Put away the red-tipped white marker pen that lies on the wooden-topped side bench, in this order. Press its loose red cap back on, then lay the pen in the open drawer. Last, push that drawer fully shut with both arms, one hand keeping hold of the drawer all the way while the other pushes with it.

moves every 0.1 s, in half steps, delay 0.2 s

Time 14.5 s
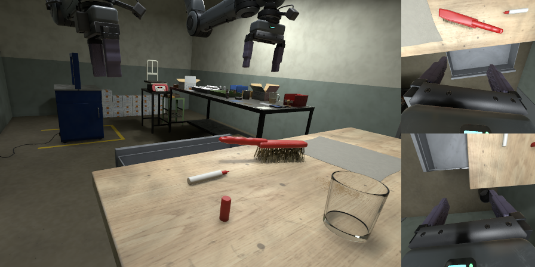C517 R448504375508600499563494423094e389458447 L548493425496600492404494472094e497451498

hold
B504498501
B514493505
B526487510
B538481513
B546477516
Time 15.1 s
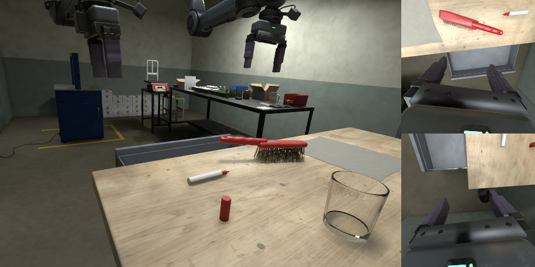C517 R451504369508600499564494424094e390458440 L550493421496600492405494471094e498451493

B551475518
B552475519
B548476517
B541480515
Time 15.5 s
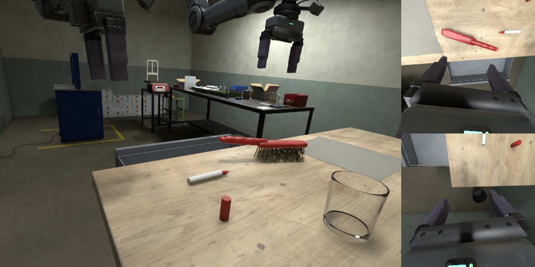C517 R461504346508600500568494427094e397458414 L558493404496600492406494466094e501451473

B531485511
B520490507
hold
hold
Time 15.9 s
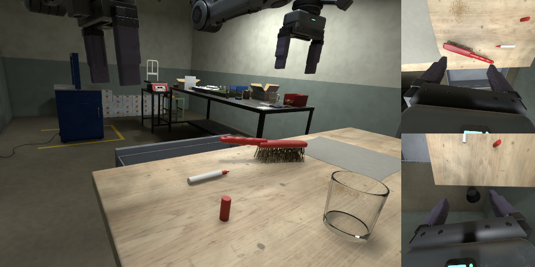C517 R469504331508600500571494430094e402458397 L563493392497600492407494463094e504451460

hold
hold
hold
hold
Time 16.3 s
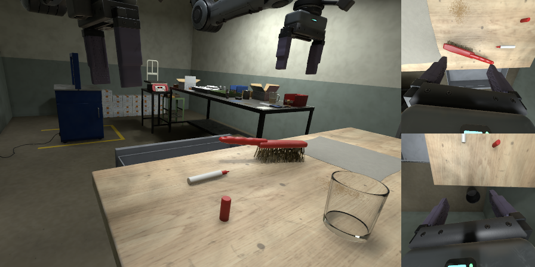C517 R469504332508600500571494430094e402458398 L563493393497600492407494463094e504451460

R503502501497496499500 L502500499501504497500
R508502503495490498500 L505500496501506497500
R513504505490482498500 L506500493502510495500
R519506503486476497500 L507500491501516493500
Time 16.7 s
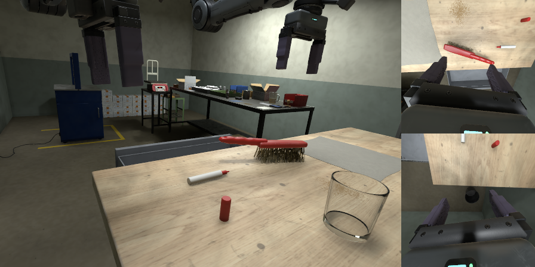C517 R469504332509600498573492433094e402458398 L564493393498600492407495465094e505451460

R521508504484472498500 L510500492503520492500
R522506506484470498500 L513498490505522491500
R523506508484468498500 L515496489504524490500
R525506507483466501500 L513498490502526490500
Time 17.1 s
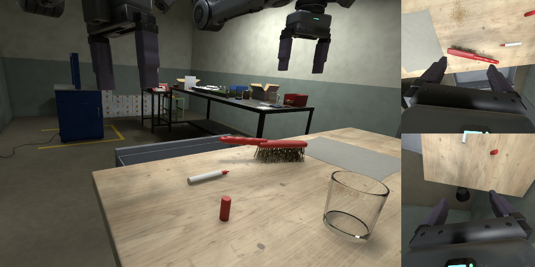C517 R474506333512599489585484451094e399459398 L566493390503600495402502479094e507450460

R523506508483466501500 L512500493503526492500
R523506508485468500500 L512498493503526492500
R524506510486468502500 L512496493503526492500
R523504508484466502500 L511496495503528492500
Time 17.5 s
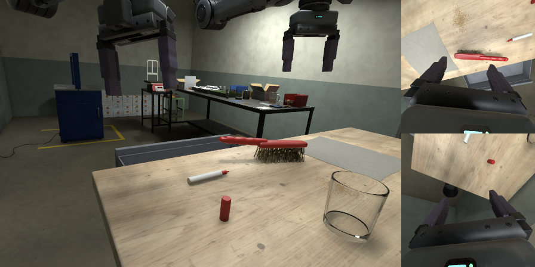C517 R479507335516597480595480477094e395459396 L569493389509600496400509499094e508450460

R523504508484466504500 L511496495503528492500
R522504510484468504497 L511498495505526491500
R524504510484466504500 L513496495506526493500
R521504509487466505493 L512496497504526494500
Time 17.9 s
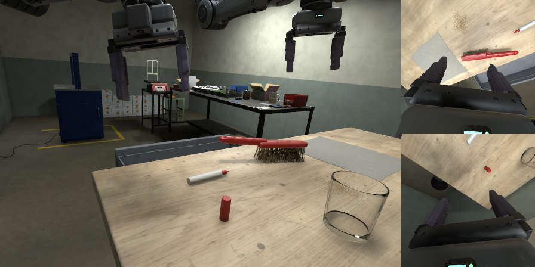C517 R484508337519594473598482504094e393458392 L571492387515599497403515520094e510449460

R522502510488466507500 L513496499502526495500
R522502512488466507496 L511498500504528494500
R520502511488466507500 L511496500504528494500
R520502511488468507496 L511496500505526496500
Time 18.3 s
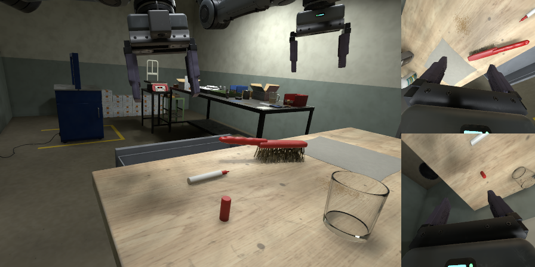C517 R489509339522592468594489532083e392457387 L574491387519598497410518540094e511449461

R521502513489468509500 L511494500505526496500
R521500513491466510496 L511494500504528494500
R520500511491464510500 L510496502504528494500
R518502512491466510496 L510496502505526496500
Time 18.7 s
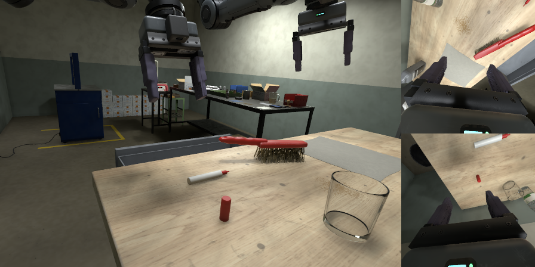C517 R494509342524591466583499555075e393455382 L576490387522597496422520559094e512449462

R518500512491466510500 L512494502505526496500
R517498515493466509496 L512494502505528496500
R518498516495466509500 L510496504505528496500
R518500516496464510496e515492489 L510496504505526496500
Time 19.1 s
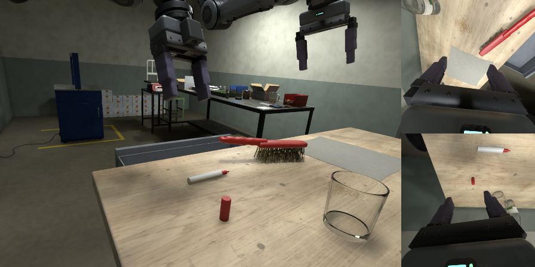C517 R498509345525591467565509575067e396453380 L578489387524597495437520575094e513449463

R517498515496464510500e518492490 L510494504504526494500
R516496513498464510496e518494497 L510494502504526494500
R514498518499466509500e520494500 L509496505505528496500
R514496518499466509497 L510496504505528496500
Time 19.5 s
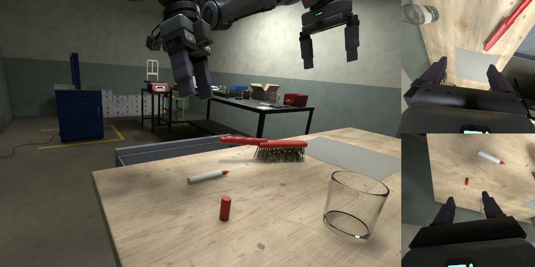C517 R502509348527592471541516590059e399452378 L581488388527596493454519587094e513449465

R513494516501464508500 L510494504505526496500
R513496516503464507496 L509494505507526495500
R514494518503464507500 L509494505507526495500
R512494519503464507496 L509494507505526496500
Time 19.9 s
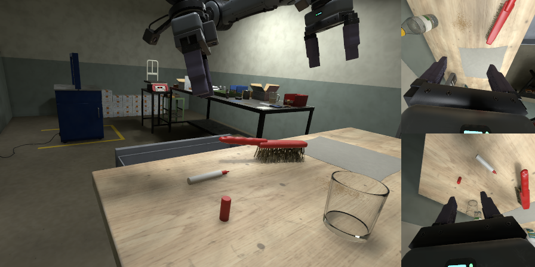C517 R505508352528594480514517598052e404451378 L583487389529595491475517595094e514449466

R512492519505464507500 L509494507504528494500
R508492518507464506497 L509496505504528494500
R508492518508464503500 L511494506505526496500
R510492518510466502500 L511494506505526496500
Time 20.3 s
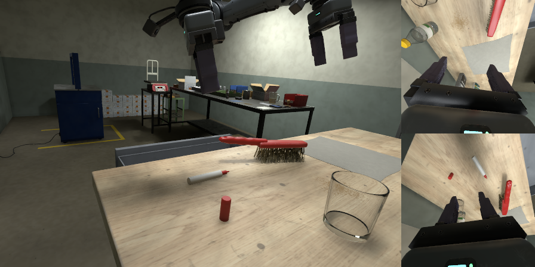C517 R507506357527596491485514598045e410449379 L585486391531594488496514599094e514450467

R508490520512466502500 L509494507505526496500
R506490519512466502500 L508494508507524495500
R505490517512470502500 L506496504504520494500
R506490515511474500500 L506496504503516497500
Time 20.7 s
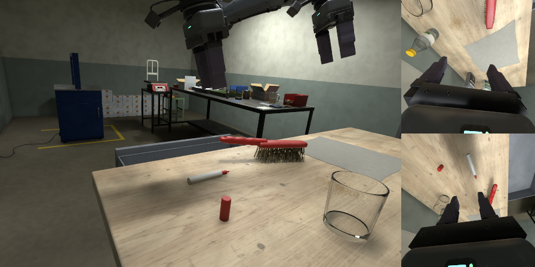C517 R509504361527596506459506591045e417445378 L587484392531594486516509598094e515450468

R503494512508480499500 L504498505504512498500
R500496506506488500500 L503498501502508499500
hold
hold
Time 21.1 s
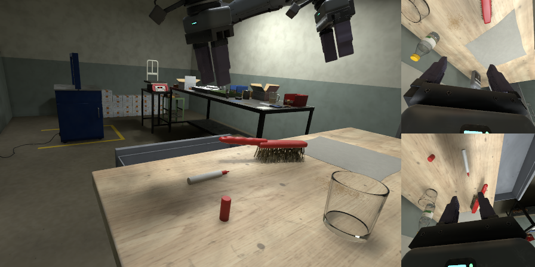C517 R510503363525595516446500584045e421442377 L588484393532594485526507596094e515450469

hold
hold
R500506500e500506496 L500506500e505506502
R500518500e500516496 L500518500e505516502
R500528500e500528500 L501528502e501530502
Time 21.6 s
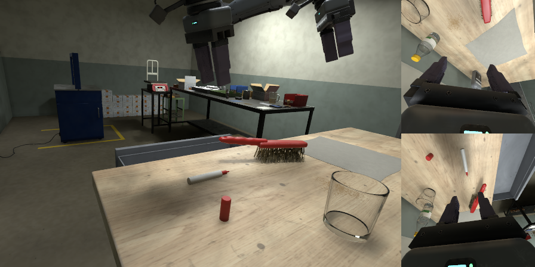C517 R510503363525595517446500584045e421442376 L588484393532593485526507596094e515450469

R500538500e500538500 L500538500e499538503
R500548500e498542501 L500548500e502542504
R499552498e497542499 L500550500e502542506
R500546500e498542501 L500544500e499542503
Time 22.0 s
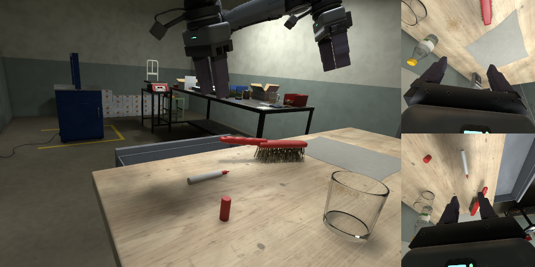C517 R510512363525595517446500584045e421450376 L588493393532594485526507596094e515458469

R500538500e500540500 L499540498e498542501
R500538500e500540500 L499540498e501540502
R500540500e500540500 L500540500e501540502
R500542500e500540500 L500540500e501540502
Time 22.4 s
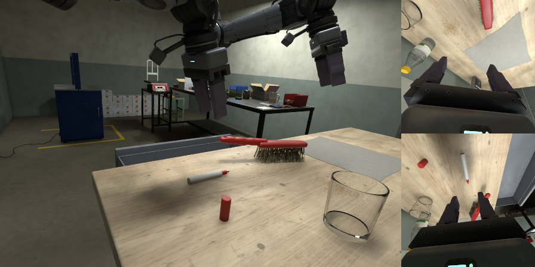C517 R510521363525595517446500584045e421459376 L588503393532594485526507596094e515467469

R500542500e500540500 L500540500e501540502
R500536500e500540500 L500536500e500540500
R500538500e500540500 L500538500e501540502
R500538500e500540500 L500540500e501540502
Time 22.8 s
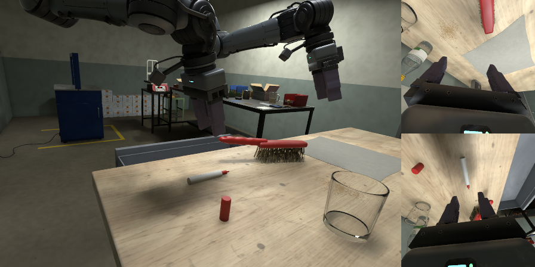C517 R510531363525595517446500584045e421468376 L588511393532594485526507596094e515476469

R500540500500498500500e500540500 L500540500e499540503
R500540500e500540500 L500538500e498540501
R500538500e500540500 L500538500e500540500
R500534500e500540500 L500536500e500540500
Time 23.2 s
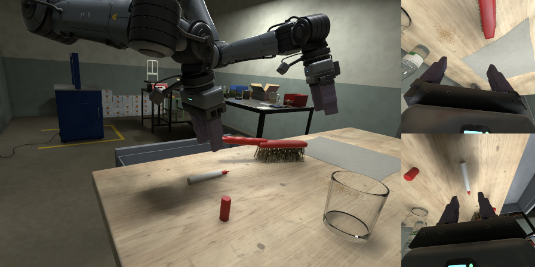C517 R510540363525595517445500583045e421477376 L588520393532594485526507596094e515485469

R500528500e502538499 L500528500e499540498
R500516500e502526499 L500516500e499528498
hold
hold
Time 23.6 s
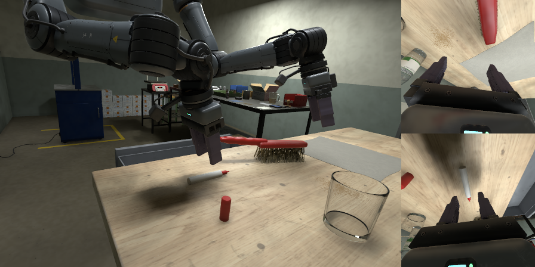C517 R510546363525595517445500583045e421484376 L588527393532594485526507596094e515493469

hold
hold
hold
R502512499500502500500
R504524500500504500494
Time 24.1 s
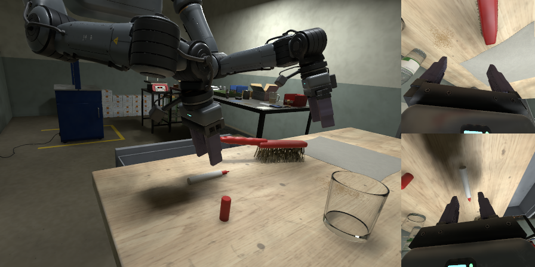C517 R510545363525595517445500583045e421484376 L588526393532594485526507596094e515493469

R504536500
R505540502500502500487
R505536502
R505528502
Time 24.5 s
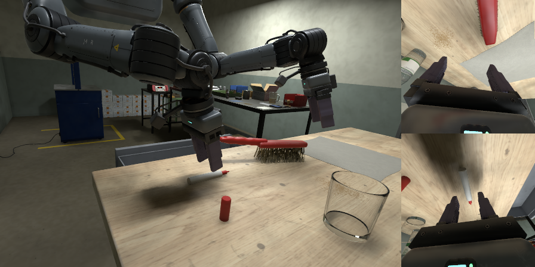C517 R511552363525595516446500584038e421485376 L588527393532594485526507596094e515493469

R503522501
R503514501
R500508500
R500502500499500498497
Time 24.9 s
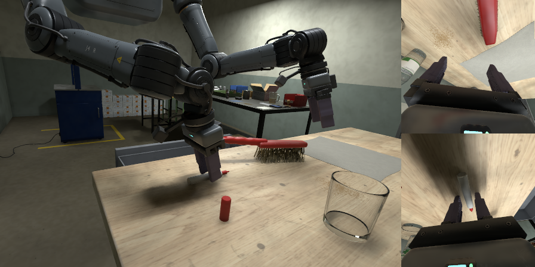C517 R511557364526595516447500585032e421485377 L588526393532594485526507596094e515493469

hold
hold
hold
hold
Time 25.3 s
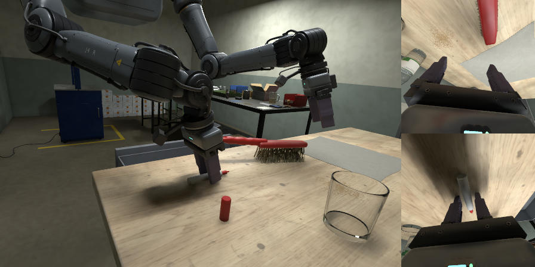C517 R511558364526595516447501585032e420485377 L588527393532594485526507596094e515493469

hold
hold
R500500500500500500471
hold
hold
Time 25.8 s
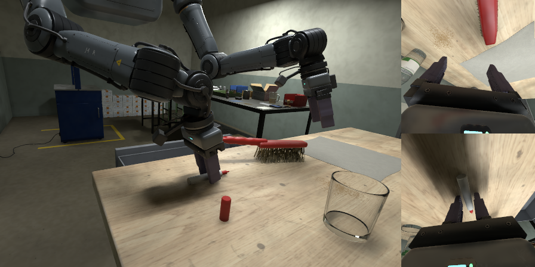C517 R511558364526595516447501585016e420485377 L588527393532594485526507596094e515493469

hold
R500494500 L493498494500502500500
R499486498 L483498485500504500500
R498472496499500498500 L469498472500508500500
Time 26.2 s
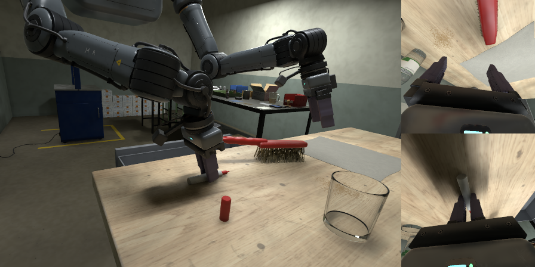C517 R512557364526595516447501585015e420485377 L588526392532594484527507596094e515493468

R499460492500500494500 L454496458502512499500
R494450485498500490500 L440494445503516501500
R487440475496500486500 L432492435503518501500
R481440465496498480500 L426494431503518501489
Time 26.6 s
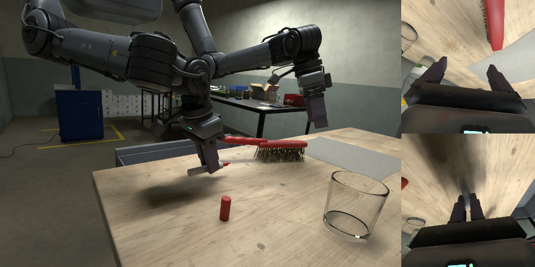C517 R511549362531594515447504585015e418487376 L578525384530594483535506593094e512493465

R476446454494498476500 L424496432503520501500
R471454447494500474500 L424498432503522501481
R472462442493500473500 L424498432503522501500
R471470441493500473500e438518498 L424500432503522501492
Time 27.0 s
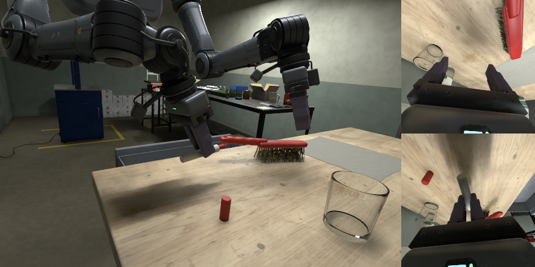C517 R506537353546588511448517584015e406490374 L561524369527594480549504587075e509491458

R468476440493500473500 L424504432502524499500
R468482440493500473500 L424506432502526499492
R468486438493500473500 L424510432501526502500
R467486436493500473500 L424514432500528500491
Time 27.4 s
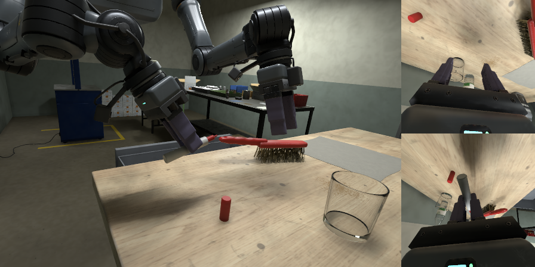C517 R499531339563577506453532582015e393494373 L544525354523595478564502577059e506488450

R465488437492500471500 L423520435502530499500
R466492438493500473500 L427528439502532499496e495472461
R466496440492502475500 L432536442499534498500
R472496444493502477500 L446540453499530498500
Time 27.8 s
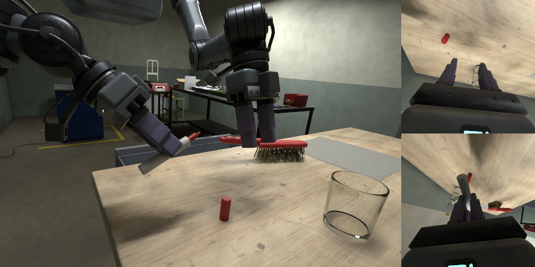C517 R491528325578562503461546580015e382494373 L527530339518595474580501560046e503483441

R475498456494500481500 L458540468500526500500
R480498467496500486500 L472534479500520500500
R488498477498502490500 L484526487497514499500
R495500487498502494500 L491516495497508499500
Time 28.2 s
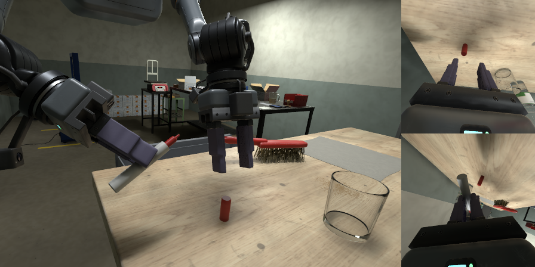C517 R485528315587550499469555578015e377494372 L517538331514595471590500543046e502479435

R498500496499500498500 L498508501500504500500
Re505502502
R499500498
hold
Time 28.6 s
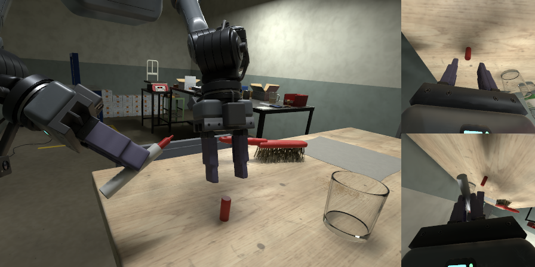C517 R484527313588548499471556578015e377494372 L516540330513594470592500539046e502478435

L500500500
hold
hold
L501514497
L500530494500500500494
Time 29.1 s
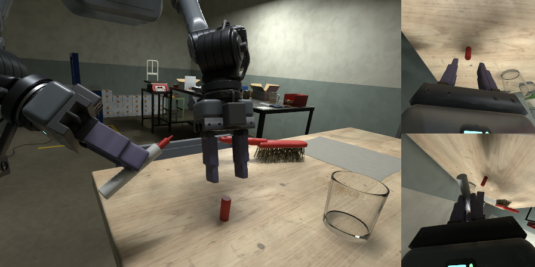C517 R484528313588548499471556578015e377494372 L516540330513594470592500539046e502478435

L501544493
L503552492500500500487
L504548494
L502536495500500500485
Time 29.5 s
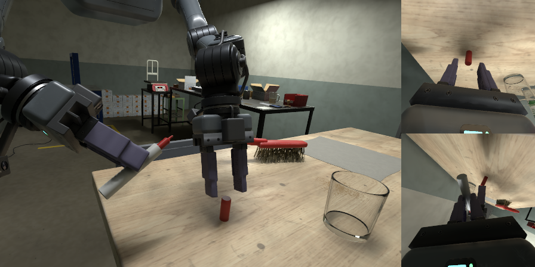C517 R484528313588548499471556578015e377494372 L516550329513595470592500539046e501475431

L501526497
L499518498
hold
hold
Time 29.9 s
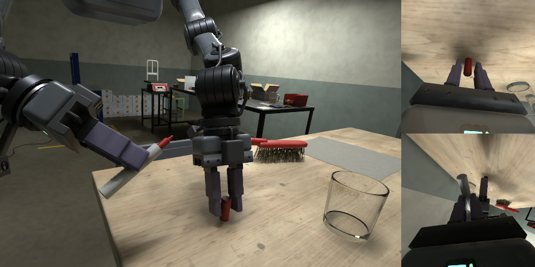C517 R484528313588548499471556578015e377494372 L516556328513595470592500539031e499472428

hold
hold
L500500500500500500469
hold
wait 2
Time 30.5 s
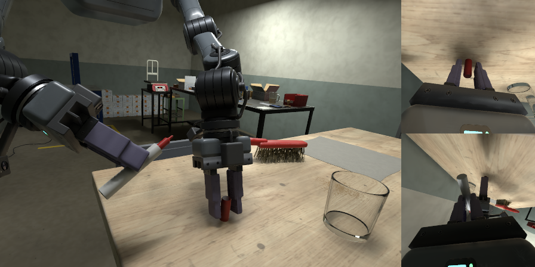C517 R484528313588548499471556578015e377494372 L517556328513595470592500539031e499472427

hold
hold
R501500502 L499492498498500501500
R502500506 L499478498497502503500
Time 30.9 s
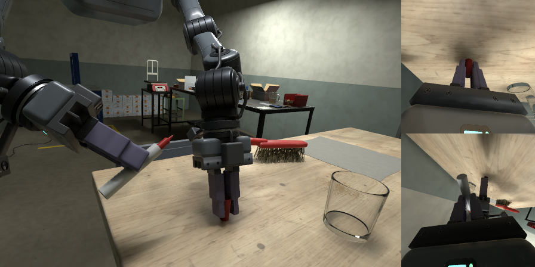C517 R484528313588548499471556578015e377494372 L517556328513595470592500539017e499472427

R505500507 L499458503494502507500
R508500508 L498434505489504511500
R508502510 L500420511485506515500
R508502514 L501414517480510519500
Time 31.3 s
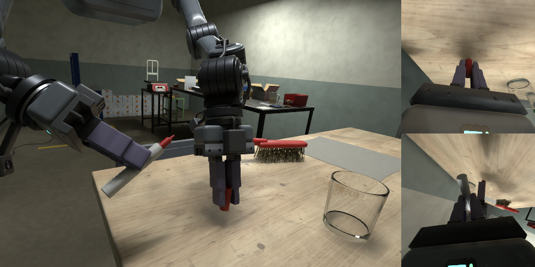C517 R485528314588548499471556578015e378494373 L516547328508593465593506537017e502478434

R509500516 L500420522474510522500e499536544
R511502515 L499430524472510522500
R513502516 L499442524473510524500
R514500518 L497452523473510524500
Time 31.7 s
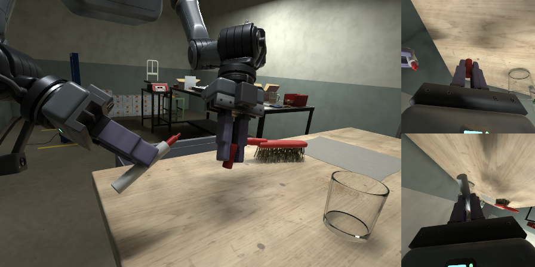C517 R487528318588548499471556578015e378495375 L516529333491585449593526527017e502486444

R515500520 L494458522471510523500
R516500522 L494464522471510523500
R515500520 L493470520472510522500
R513500516 L490474517472510522500
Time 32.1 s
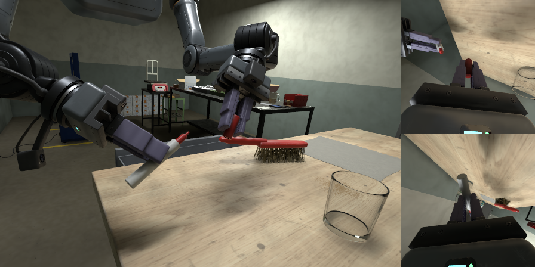C517 R491528322588548499471556578015e379496377 L515519338473569433587547513017e498490448

R511500515 L488480514470508521500e498514520
R508500514 L484488509470508521500e508514529
R507498512 L482494503474506520500e516510528
R509496507 L480502493476506516500e508506518
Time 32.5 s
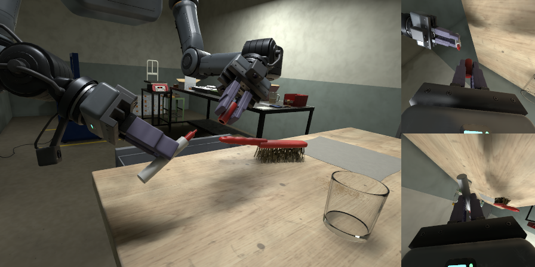C517 R493528325588548499471556578015e380498379 L513514341458547422579561495017e498493453

R507498506 L478508488481504512500
R504498505 L479508485487502510500
L486506486492502506500
L495504493
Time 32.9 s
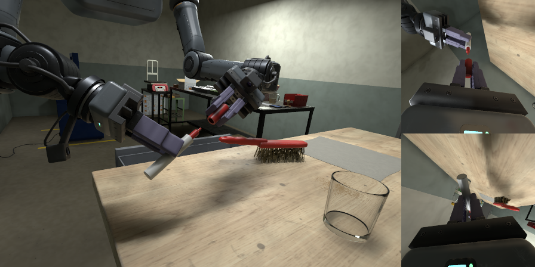C517 R495528327588548499471556578015e381498380 L508516339451531418572568483017e499494455

hold
hold
hold
R500500500
hold
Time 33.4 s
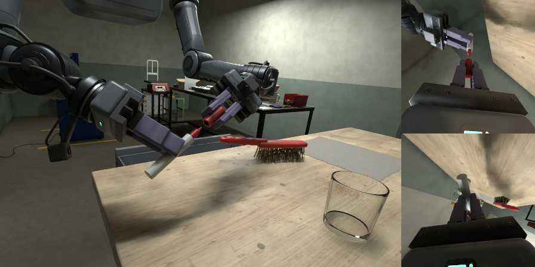C517 R495528327588548499471556578015e381498380 L507516338451529418571568482017e499494454

hold
L495504498
L491508493502498499500
L490508491
L492506492
L492506492
L491506493
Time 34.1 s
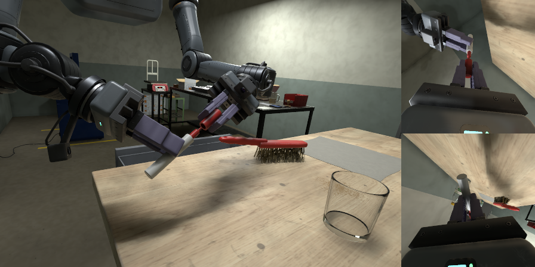C517 R495528327588548499471556578015e381498380 L506518337452530418571568483017e497494454

L488506492
L490508491
L495506493
hold
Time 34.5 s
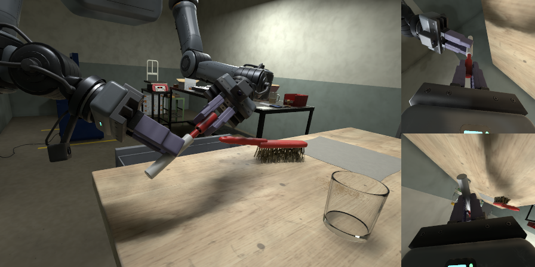C517 R495528327588548499471556578015e381498380 L503519335451530418571568483017e496494453

hold
hold
hold
L493506494
L486512486
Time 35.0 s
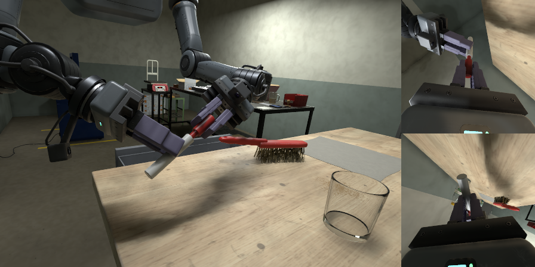C517 R495528327588548499471556578015e381498380 L503519335452530418571568483017e496493453

L482514482
L482514482
L476516480
L473520477
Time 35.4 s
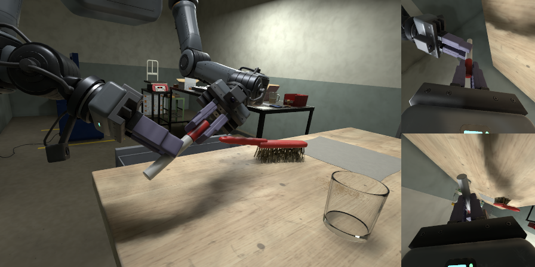C517 R494528326587549497471556578015e380498380 L500522332452530418571568483017e496493451

L468522476
L468522476
L472520479501500497500
L476514484
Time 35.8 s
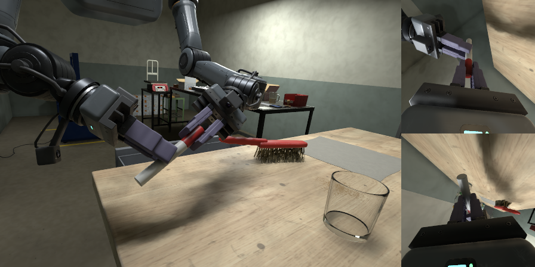C517 R492530324586551495471556578015e379498380 L498524329451529418571568482017e495492449

L490504496
L501496508
L505494511
L506494508
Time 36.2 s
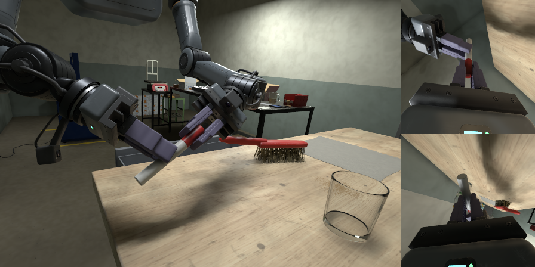C517 R493529325587550496471556578015e380498380 L500522331452530418572567482017e495493451

L504494505
L504496505
hold
hold
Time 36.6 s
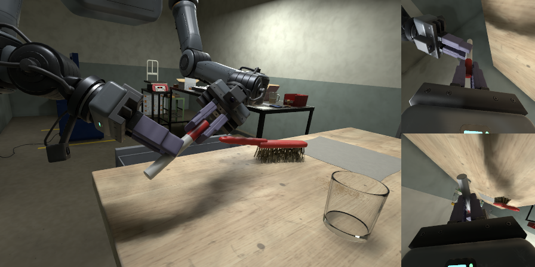C517 R495528327588548499471556578015e381498380 L501521333451530418572567482017e496493452

L500498500
hold
hold
L503498501
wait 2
L503498501
hold
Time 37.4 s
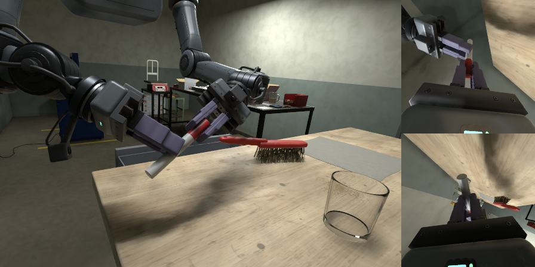C517 R495527327588548499471556578015e381498380 L501521333451530418572567482017e496493452

hold
hold
hold
L503498501500500500519
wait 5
R497502497 L504496505
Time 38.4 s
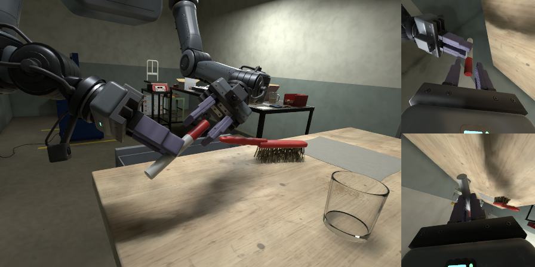C517 R495528327588548499471556578015e381498380 L502521333451530418572567482036e496493452

R492506490 L512488514
R488510496502500504500 L523484529498500496500
R485508511506502510500 L533482547496498486500
R484506535508504514500 L532490567495498478500
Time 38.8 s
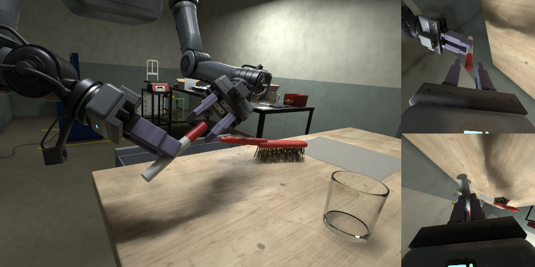C517 R493529326587549499470555578015e380498379 L504518336452530418573566482036e497494454

R482504560509506516500e488514538 L522506584494498470500e475532571
R482502577510506518500 L511520593494498466500e462534581
R484502580509506516500 L501528595495498463500e457530589
R487504579506506515500 L496530595496500465500e455524595
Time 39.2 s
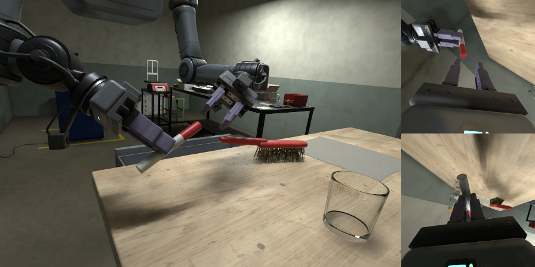C517 R489530338581559499467546583015e377500386 L510519354461537416586548481036e492501470

R488506581506506515500 L492534596496500465500
R489508583508506514500 L488538596496500465504
R489510583508504514500 L485538595495500467500
R491514582506504515500 L485538593495500467506
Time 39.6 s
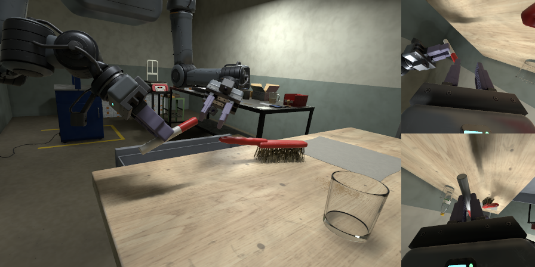C517 R487531356573568499467538587015e373503396 L508527376473544414596522481036e481505492

R492516579506506515500 L485538593497500467500e431484589
R492518579508506514500 L480538593498500468500e429478584
R492520579508506514500 L478538594496502469500e431470583
R492526579506506515500 L478538594496502469504
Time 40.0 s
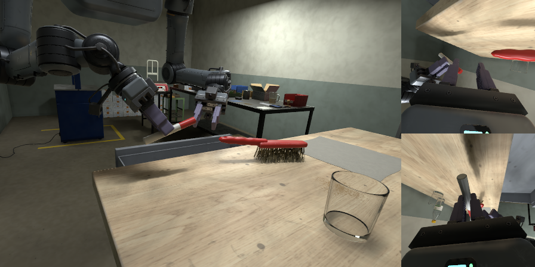C517 R485534374565576500467529590015e372504406 L505535397484547413598497480042e467502513

R494528578506506515500 L478538592496502469500
R495532576506506515500 L475538591496502469500
R496536573507508517500 L475538591496502469500
R495542571507508517500 L476538592496502469503e447448550
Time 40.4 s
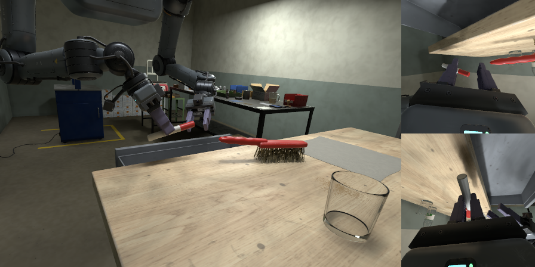C517 R483541391556583501468520593015e369504413 L500543418493546412594473479046e453492530

R497546571506506515500 L476538592498502468500e453450543
R495550565506506515500 L472538590498504470500e462452540
R495554561507506517500 L472536590497504471500
R497560555506506515500 L470536590496504469500
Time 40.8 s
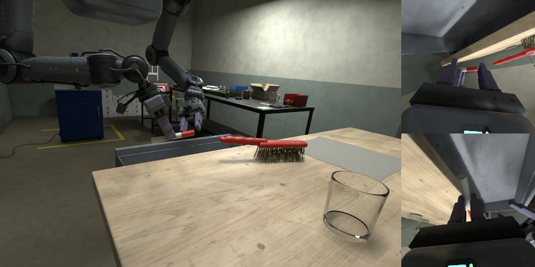C517 R482551407546589503472512595015e368504411 L494552438503545411584451478049e443481540

R500564552507506512500 L470538590496502469500
R499568544505506513500 L470538588496504469500
R500572537505506511500 L470538590495504467500
R502574530504504509500 L472538590495504467500
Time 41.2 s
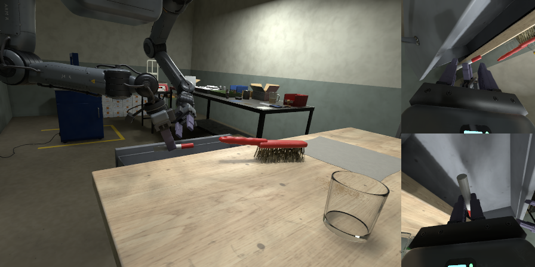C517 R482565419536593505475504597015e373505410 L487560459510540409570432478049e440472547

R498574522503502507500 L467540587497504467500
R500568515502502504500 L469540582496504465500
R500560506501502502500 L469540576494504466500
R502552504 L474540563496504465500
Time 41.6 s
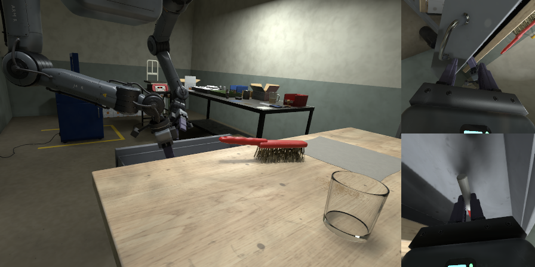C517 R482582424531595506478501597015e379505410 L481569478517533407549415479049e446470552

R500546500 L480540550496504465500
R499538498 L486538530497502467500
R500530500 L494532507498502470500
R500524500 L499526492500502478500
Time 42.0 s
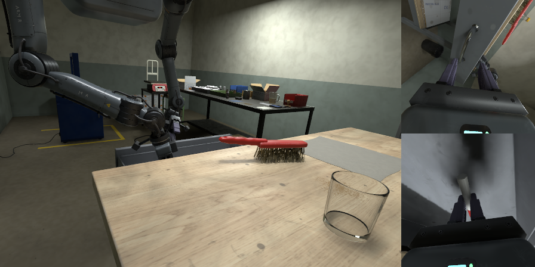C517 R482592424530595506478500598015e383505410 L476578490523525406524405481049e455477550

R500518500 L503518486500500485500
R500510500 L503512486
L501506493499500498500
R498504501
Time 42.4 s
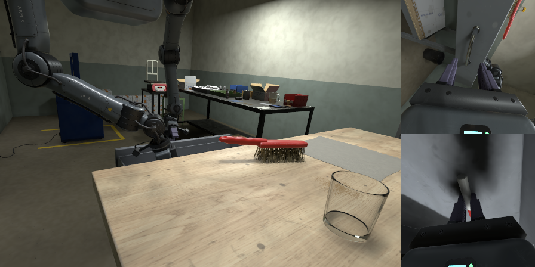C517 R482596424530595506478500598015e384505411 L476582488525521406512402481049e458482546

hold
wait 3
L499500503
hold
hold
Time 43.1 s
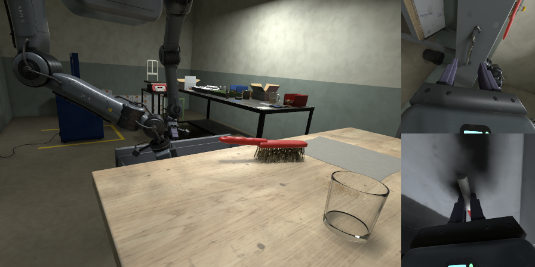C517 R482596424530595506478501598015e384505411 L476582488525521405512402482049e459483546

L498500501
hold
R498504501501500502518
hold
R498504501500500500500
hold
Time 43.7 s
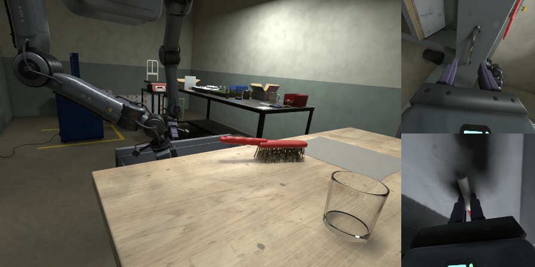C517 R482596424530595507478500598015e385505411 L476582488525521405512402482049e459483546

hold
hold
hold
hold
hold
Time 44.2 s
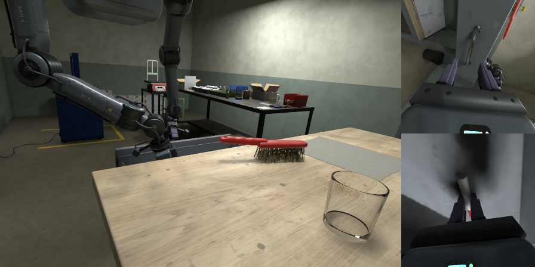C517 R482596424530595506478501598030e384505411 L476582488525521405512402482049e459483546

hold
R499500503
R499488503
R499470503
R498448501
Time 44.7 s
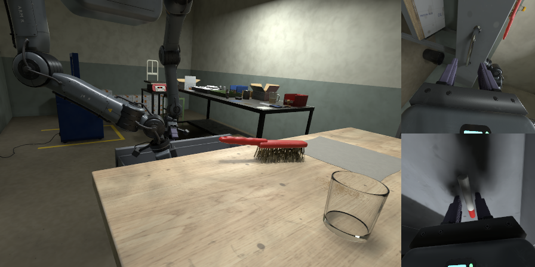C517 R482596424530595506478500598033e384505411 L476582488525521405512402482049e459483546

R496432502501502497500 L501500497
R490416508501508493500 L505502485
R481410517502512488495 L508506468500498500492
R467418531503514481500 L512512452
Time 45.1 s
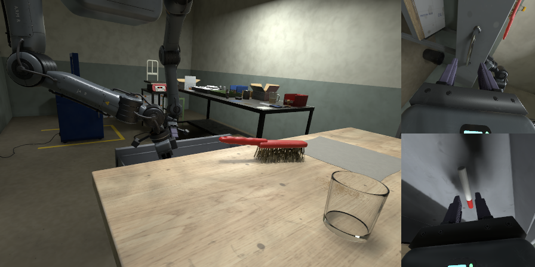C517 R481583425532595506480500598033e376505411 L476582487525521405512402482049e459483546

R454432545505518476485 L515514442500500500486
R443454556509520475500 L514512446
R435472562508520473476 L513510458502500499485
R431492563508522473500e424478516 L509506470
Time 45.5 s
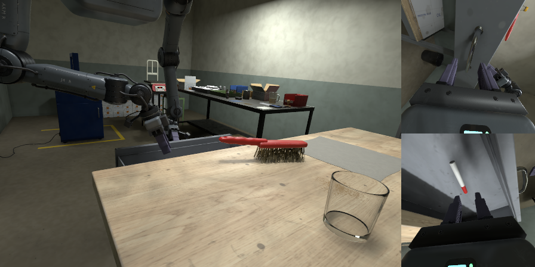C517 R473566433546589505492499600029e359502407 L479585476526520406512402482047e458486541

R428508562506522474491e430476536 L505504481500500500466
R428520560504522474500e443476539 L502502490
R430530555503522477500
R432542550502522478500
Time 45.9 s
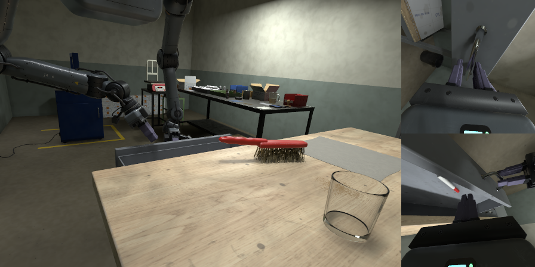C517 R458565447563577501507493600000e344497413 L481586470526520406511402482014e458487539

R437550546500522478500
R442560533498524479500
R452566516495526478500
R477564486494524481500
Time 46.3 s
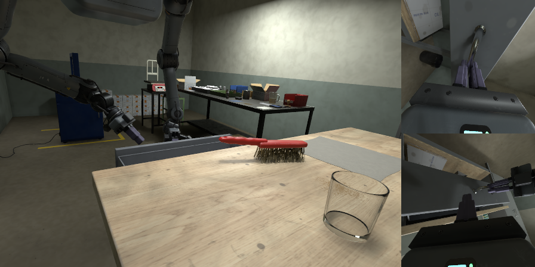C517 R443575458575566489523490597000e341494426 L481585470526520406511402482011e458487539

R500558459495520483500
R516540446496514486500
R524522449499508492500
R525510455500504496500
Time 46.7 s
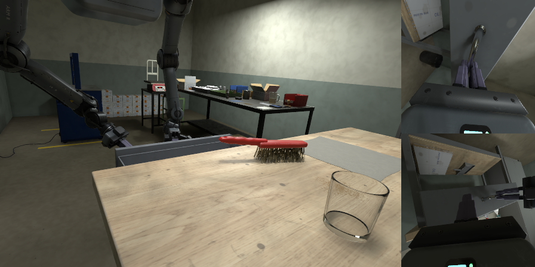C517 R439589453580553473537489592000e349496435 L481585470526520406511402482011e458487539

R523504462
R516502472e506508478
R513500479e505506481
R506500489
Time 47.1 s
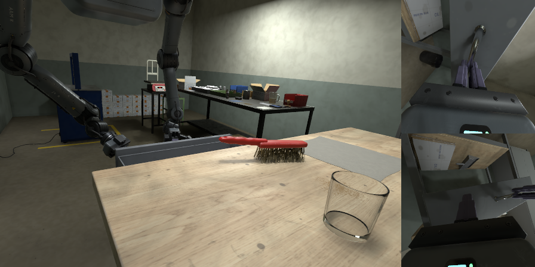C517 R445591444581551471540488591000e352498431 L481585470526520406511402482011e458487539

hold
hold
R511500480497502499500 L505504491
R519500468498502496500 L514504477
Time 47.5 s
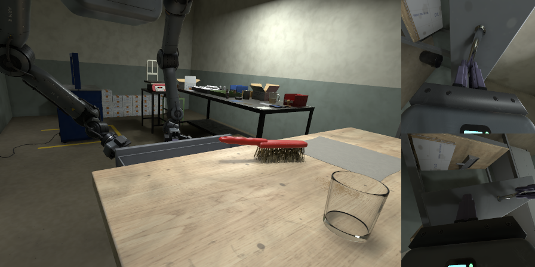C517 R445591443581551472539488591000e352498430 L481585470526520406511402482011e458488539

R531500450498502494500 L524504460
R539500438497502493500 L534504447503500503500e498514479
R546500424497504493500 L541504433e499518472
R553500413496504491500 L548504424e505520470
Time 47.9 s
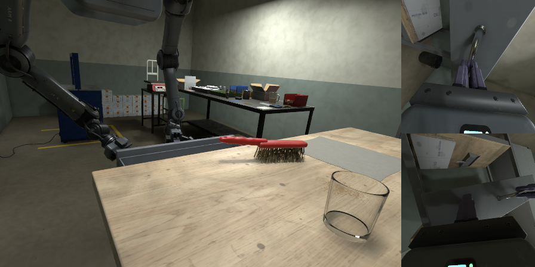C517 R449591437583548471540487591000e354500427 L485585464526521406511402482011e458489536

R558500404495504489500 L553504415503500503500e510524466
R561498401495504489500 L554504412e514524460
R561498401495506489500 L554504410503500503500
R558498400495506489500 L554504410503500503500
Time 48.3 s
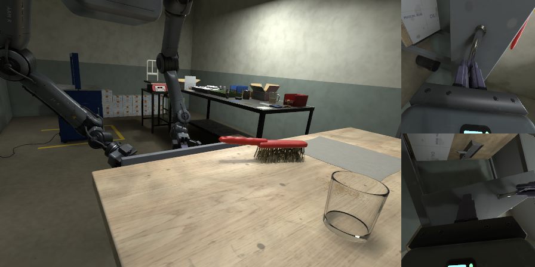C517 R461591419585541468540487590000e361503419 L496585446526522406512403481011e460495528

R558498400495504489500 L554504412503500503500
R556498401495504489500 L553504413503500503500
R554498406495506489500 L550504416503500503500
R548498413494506492500 L545504425504500505500
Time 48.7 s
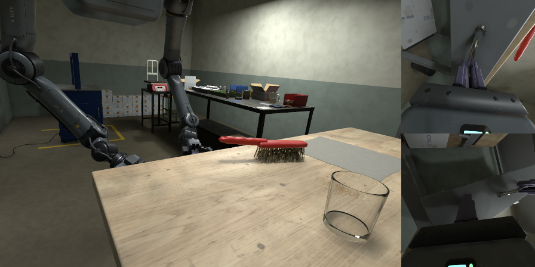C517 R473591400588533465541485590000e372505413 L509585427526523406512403480011e467500517

R539498427495504493500 L535504438
R530498442497504493500 L528504452503500503500
R522498454498504494500 L518504464
R516498465 L511504474
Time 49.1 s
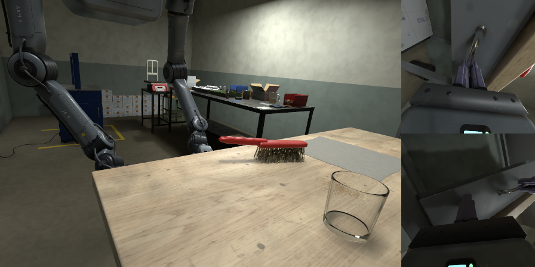C517 R484591384589527463542485589000e385505410 L519585411526524406513403479011e473503508

R509498475 L506504482
R508498477 L505504485
R510498476497502499500
hold
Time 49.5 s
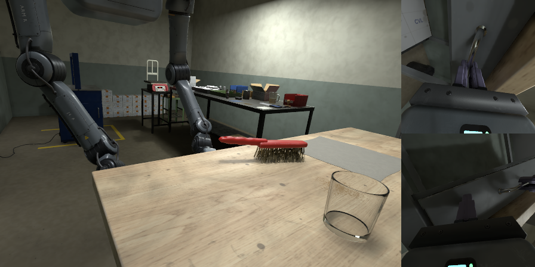C517 R486591380589525462543485589000e388504409 L521585407526525407513403478011e475504505

hold
hold
R505500487 L501502493
R503502497500500500500 L500502500500500500531e496502500
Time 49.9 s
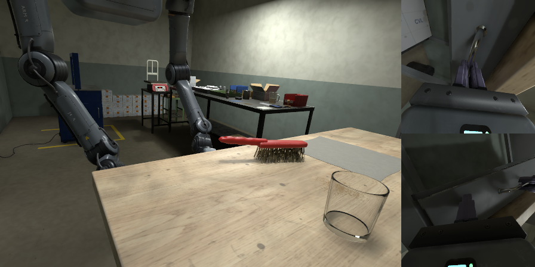C517 R486591379589524462542485589000e389504409 L521585407526525407513403478011e475504505

R502502499 Le497502497
L500502500
hold
hold
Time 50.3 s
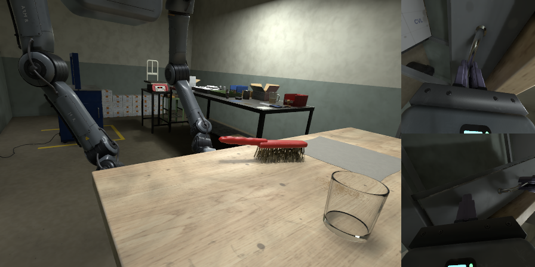C517 R486591379589523462542485589000e389505410 L521586407526525406513403478020e474504505

hold
R500502500 L502500504
R494502511 L497496514
R485502526500500500519 L492492527
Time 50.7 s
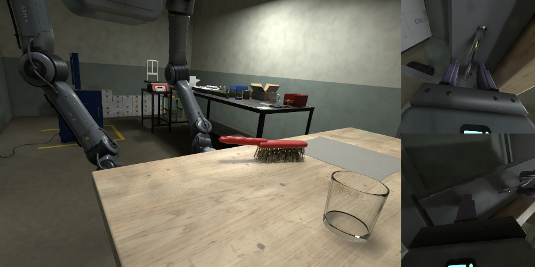C517 R486591379589523462542485589000e389505410 L521586407526525407513403478042e474504505

R471502545e476502514 L485490547
R463500557500500500540e467502520 L482486562500500500512
R462500559500500500540 L480482567
R463500557500500500540 L482484562498500501518
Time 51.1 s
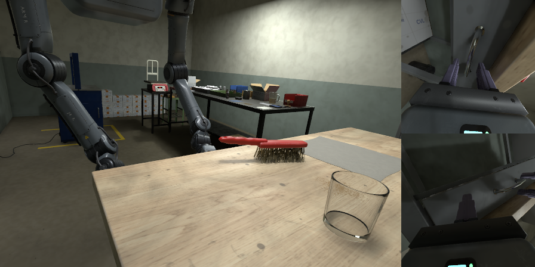C517 R482591386589524462542485589006e384505413 L519584415526525407513403478042e470502514

R473500544500500500532 L488488548
R483500527 L493490531
R494500511 L496496512
hold
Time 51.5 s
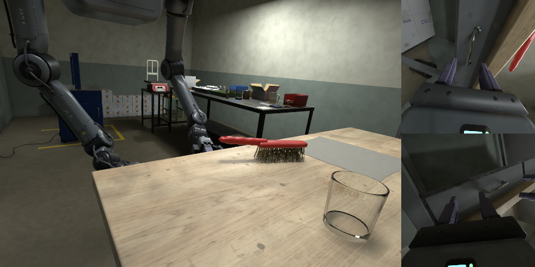C517 R475591398589524462542485589060e378505418 L516580427525525407514403478060e466498523

hold
hold
L500500500
hold
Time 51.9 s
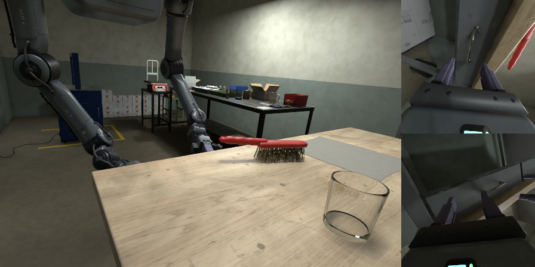C517 R474591398589524462542485589060e378505419 L516580428525524406514403478060e466498523

hold
hold
hold
hold
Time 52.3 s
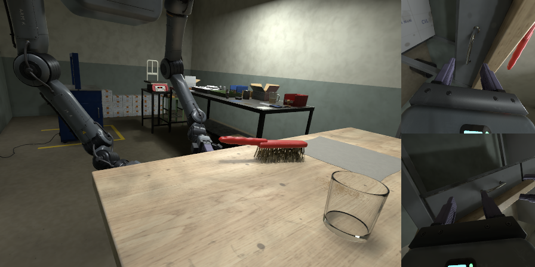C517 R474591398589524462542485589060e378505419 L516580428525524406514403478060e466498523

hold
hold
hold
hold
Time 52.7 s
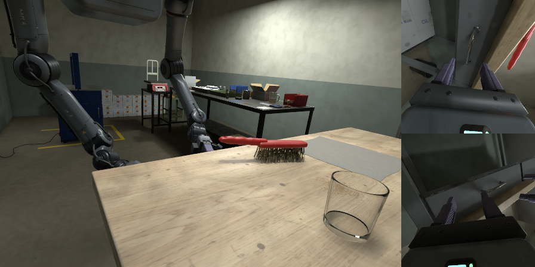C517 R474591398589524462542485589060e378505419 L516580428525524406514403478060e466498523

done
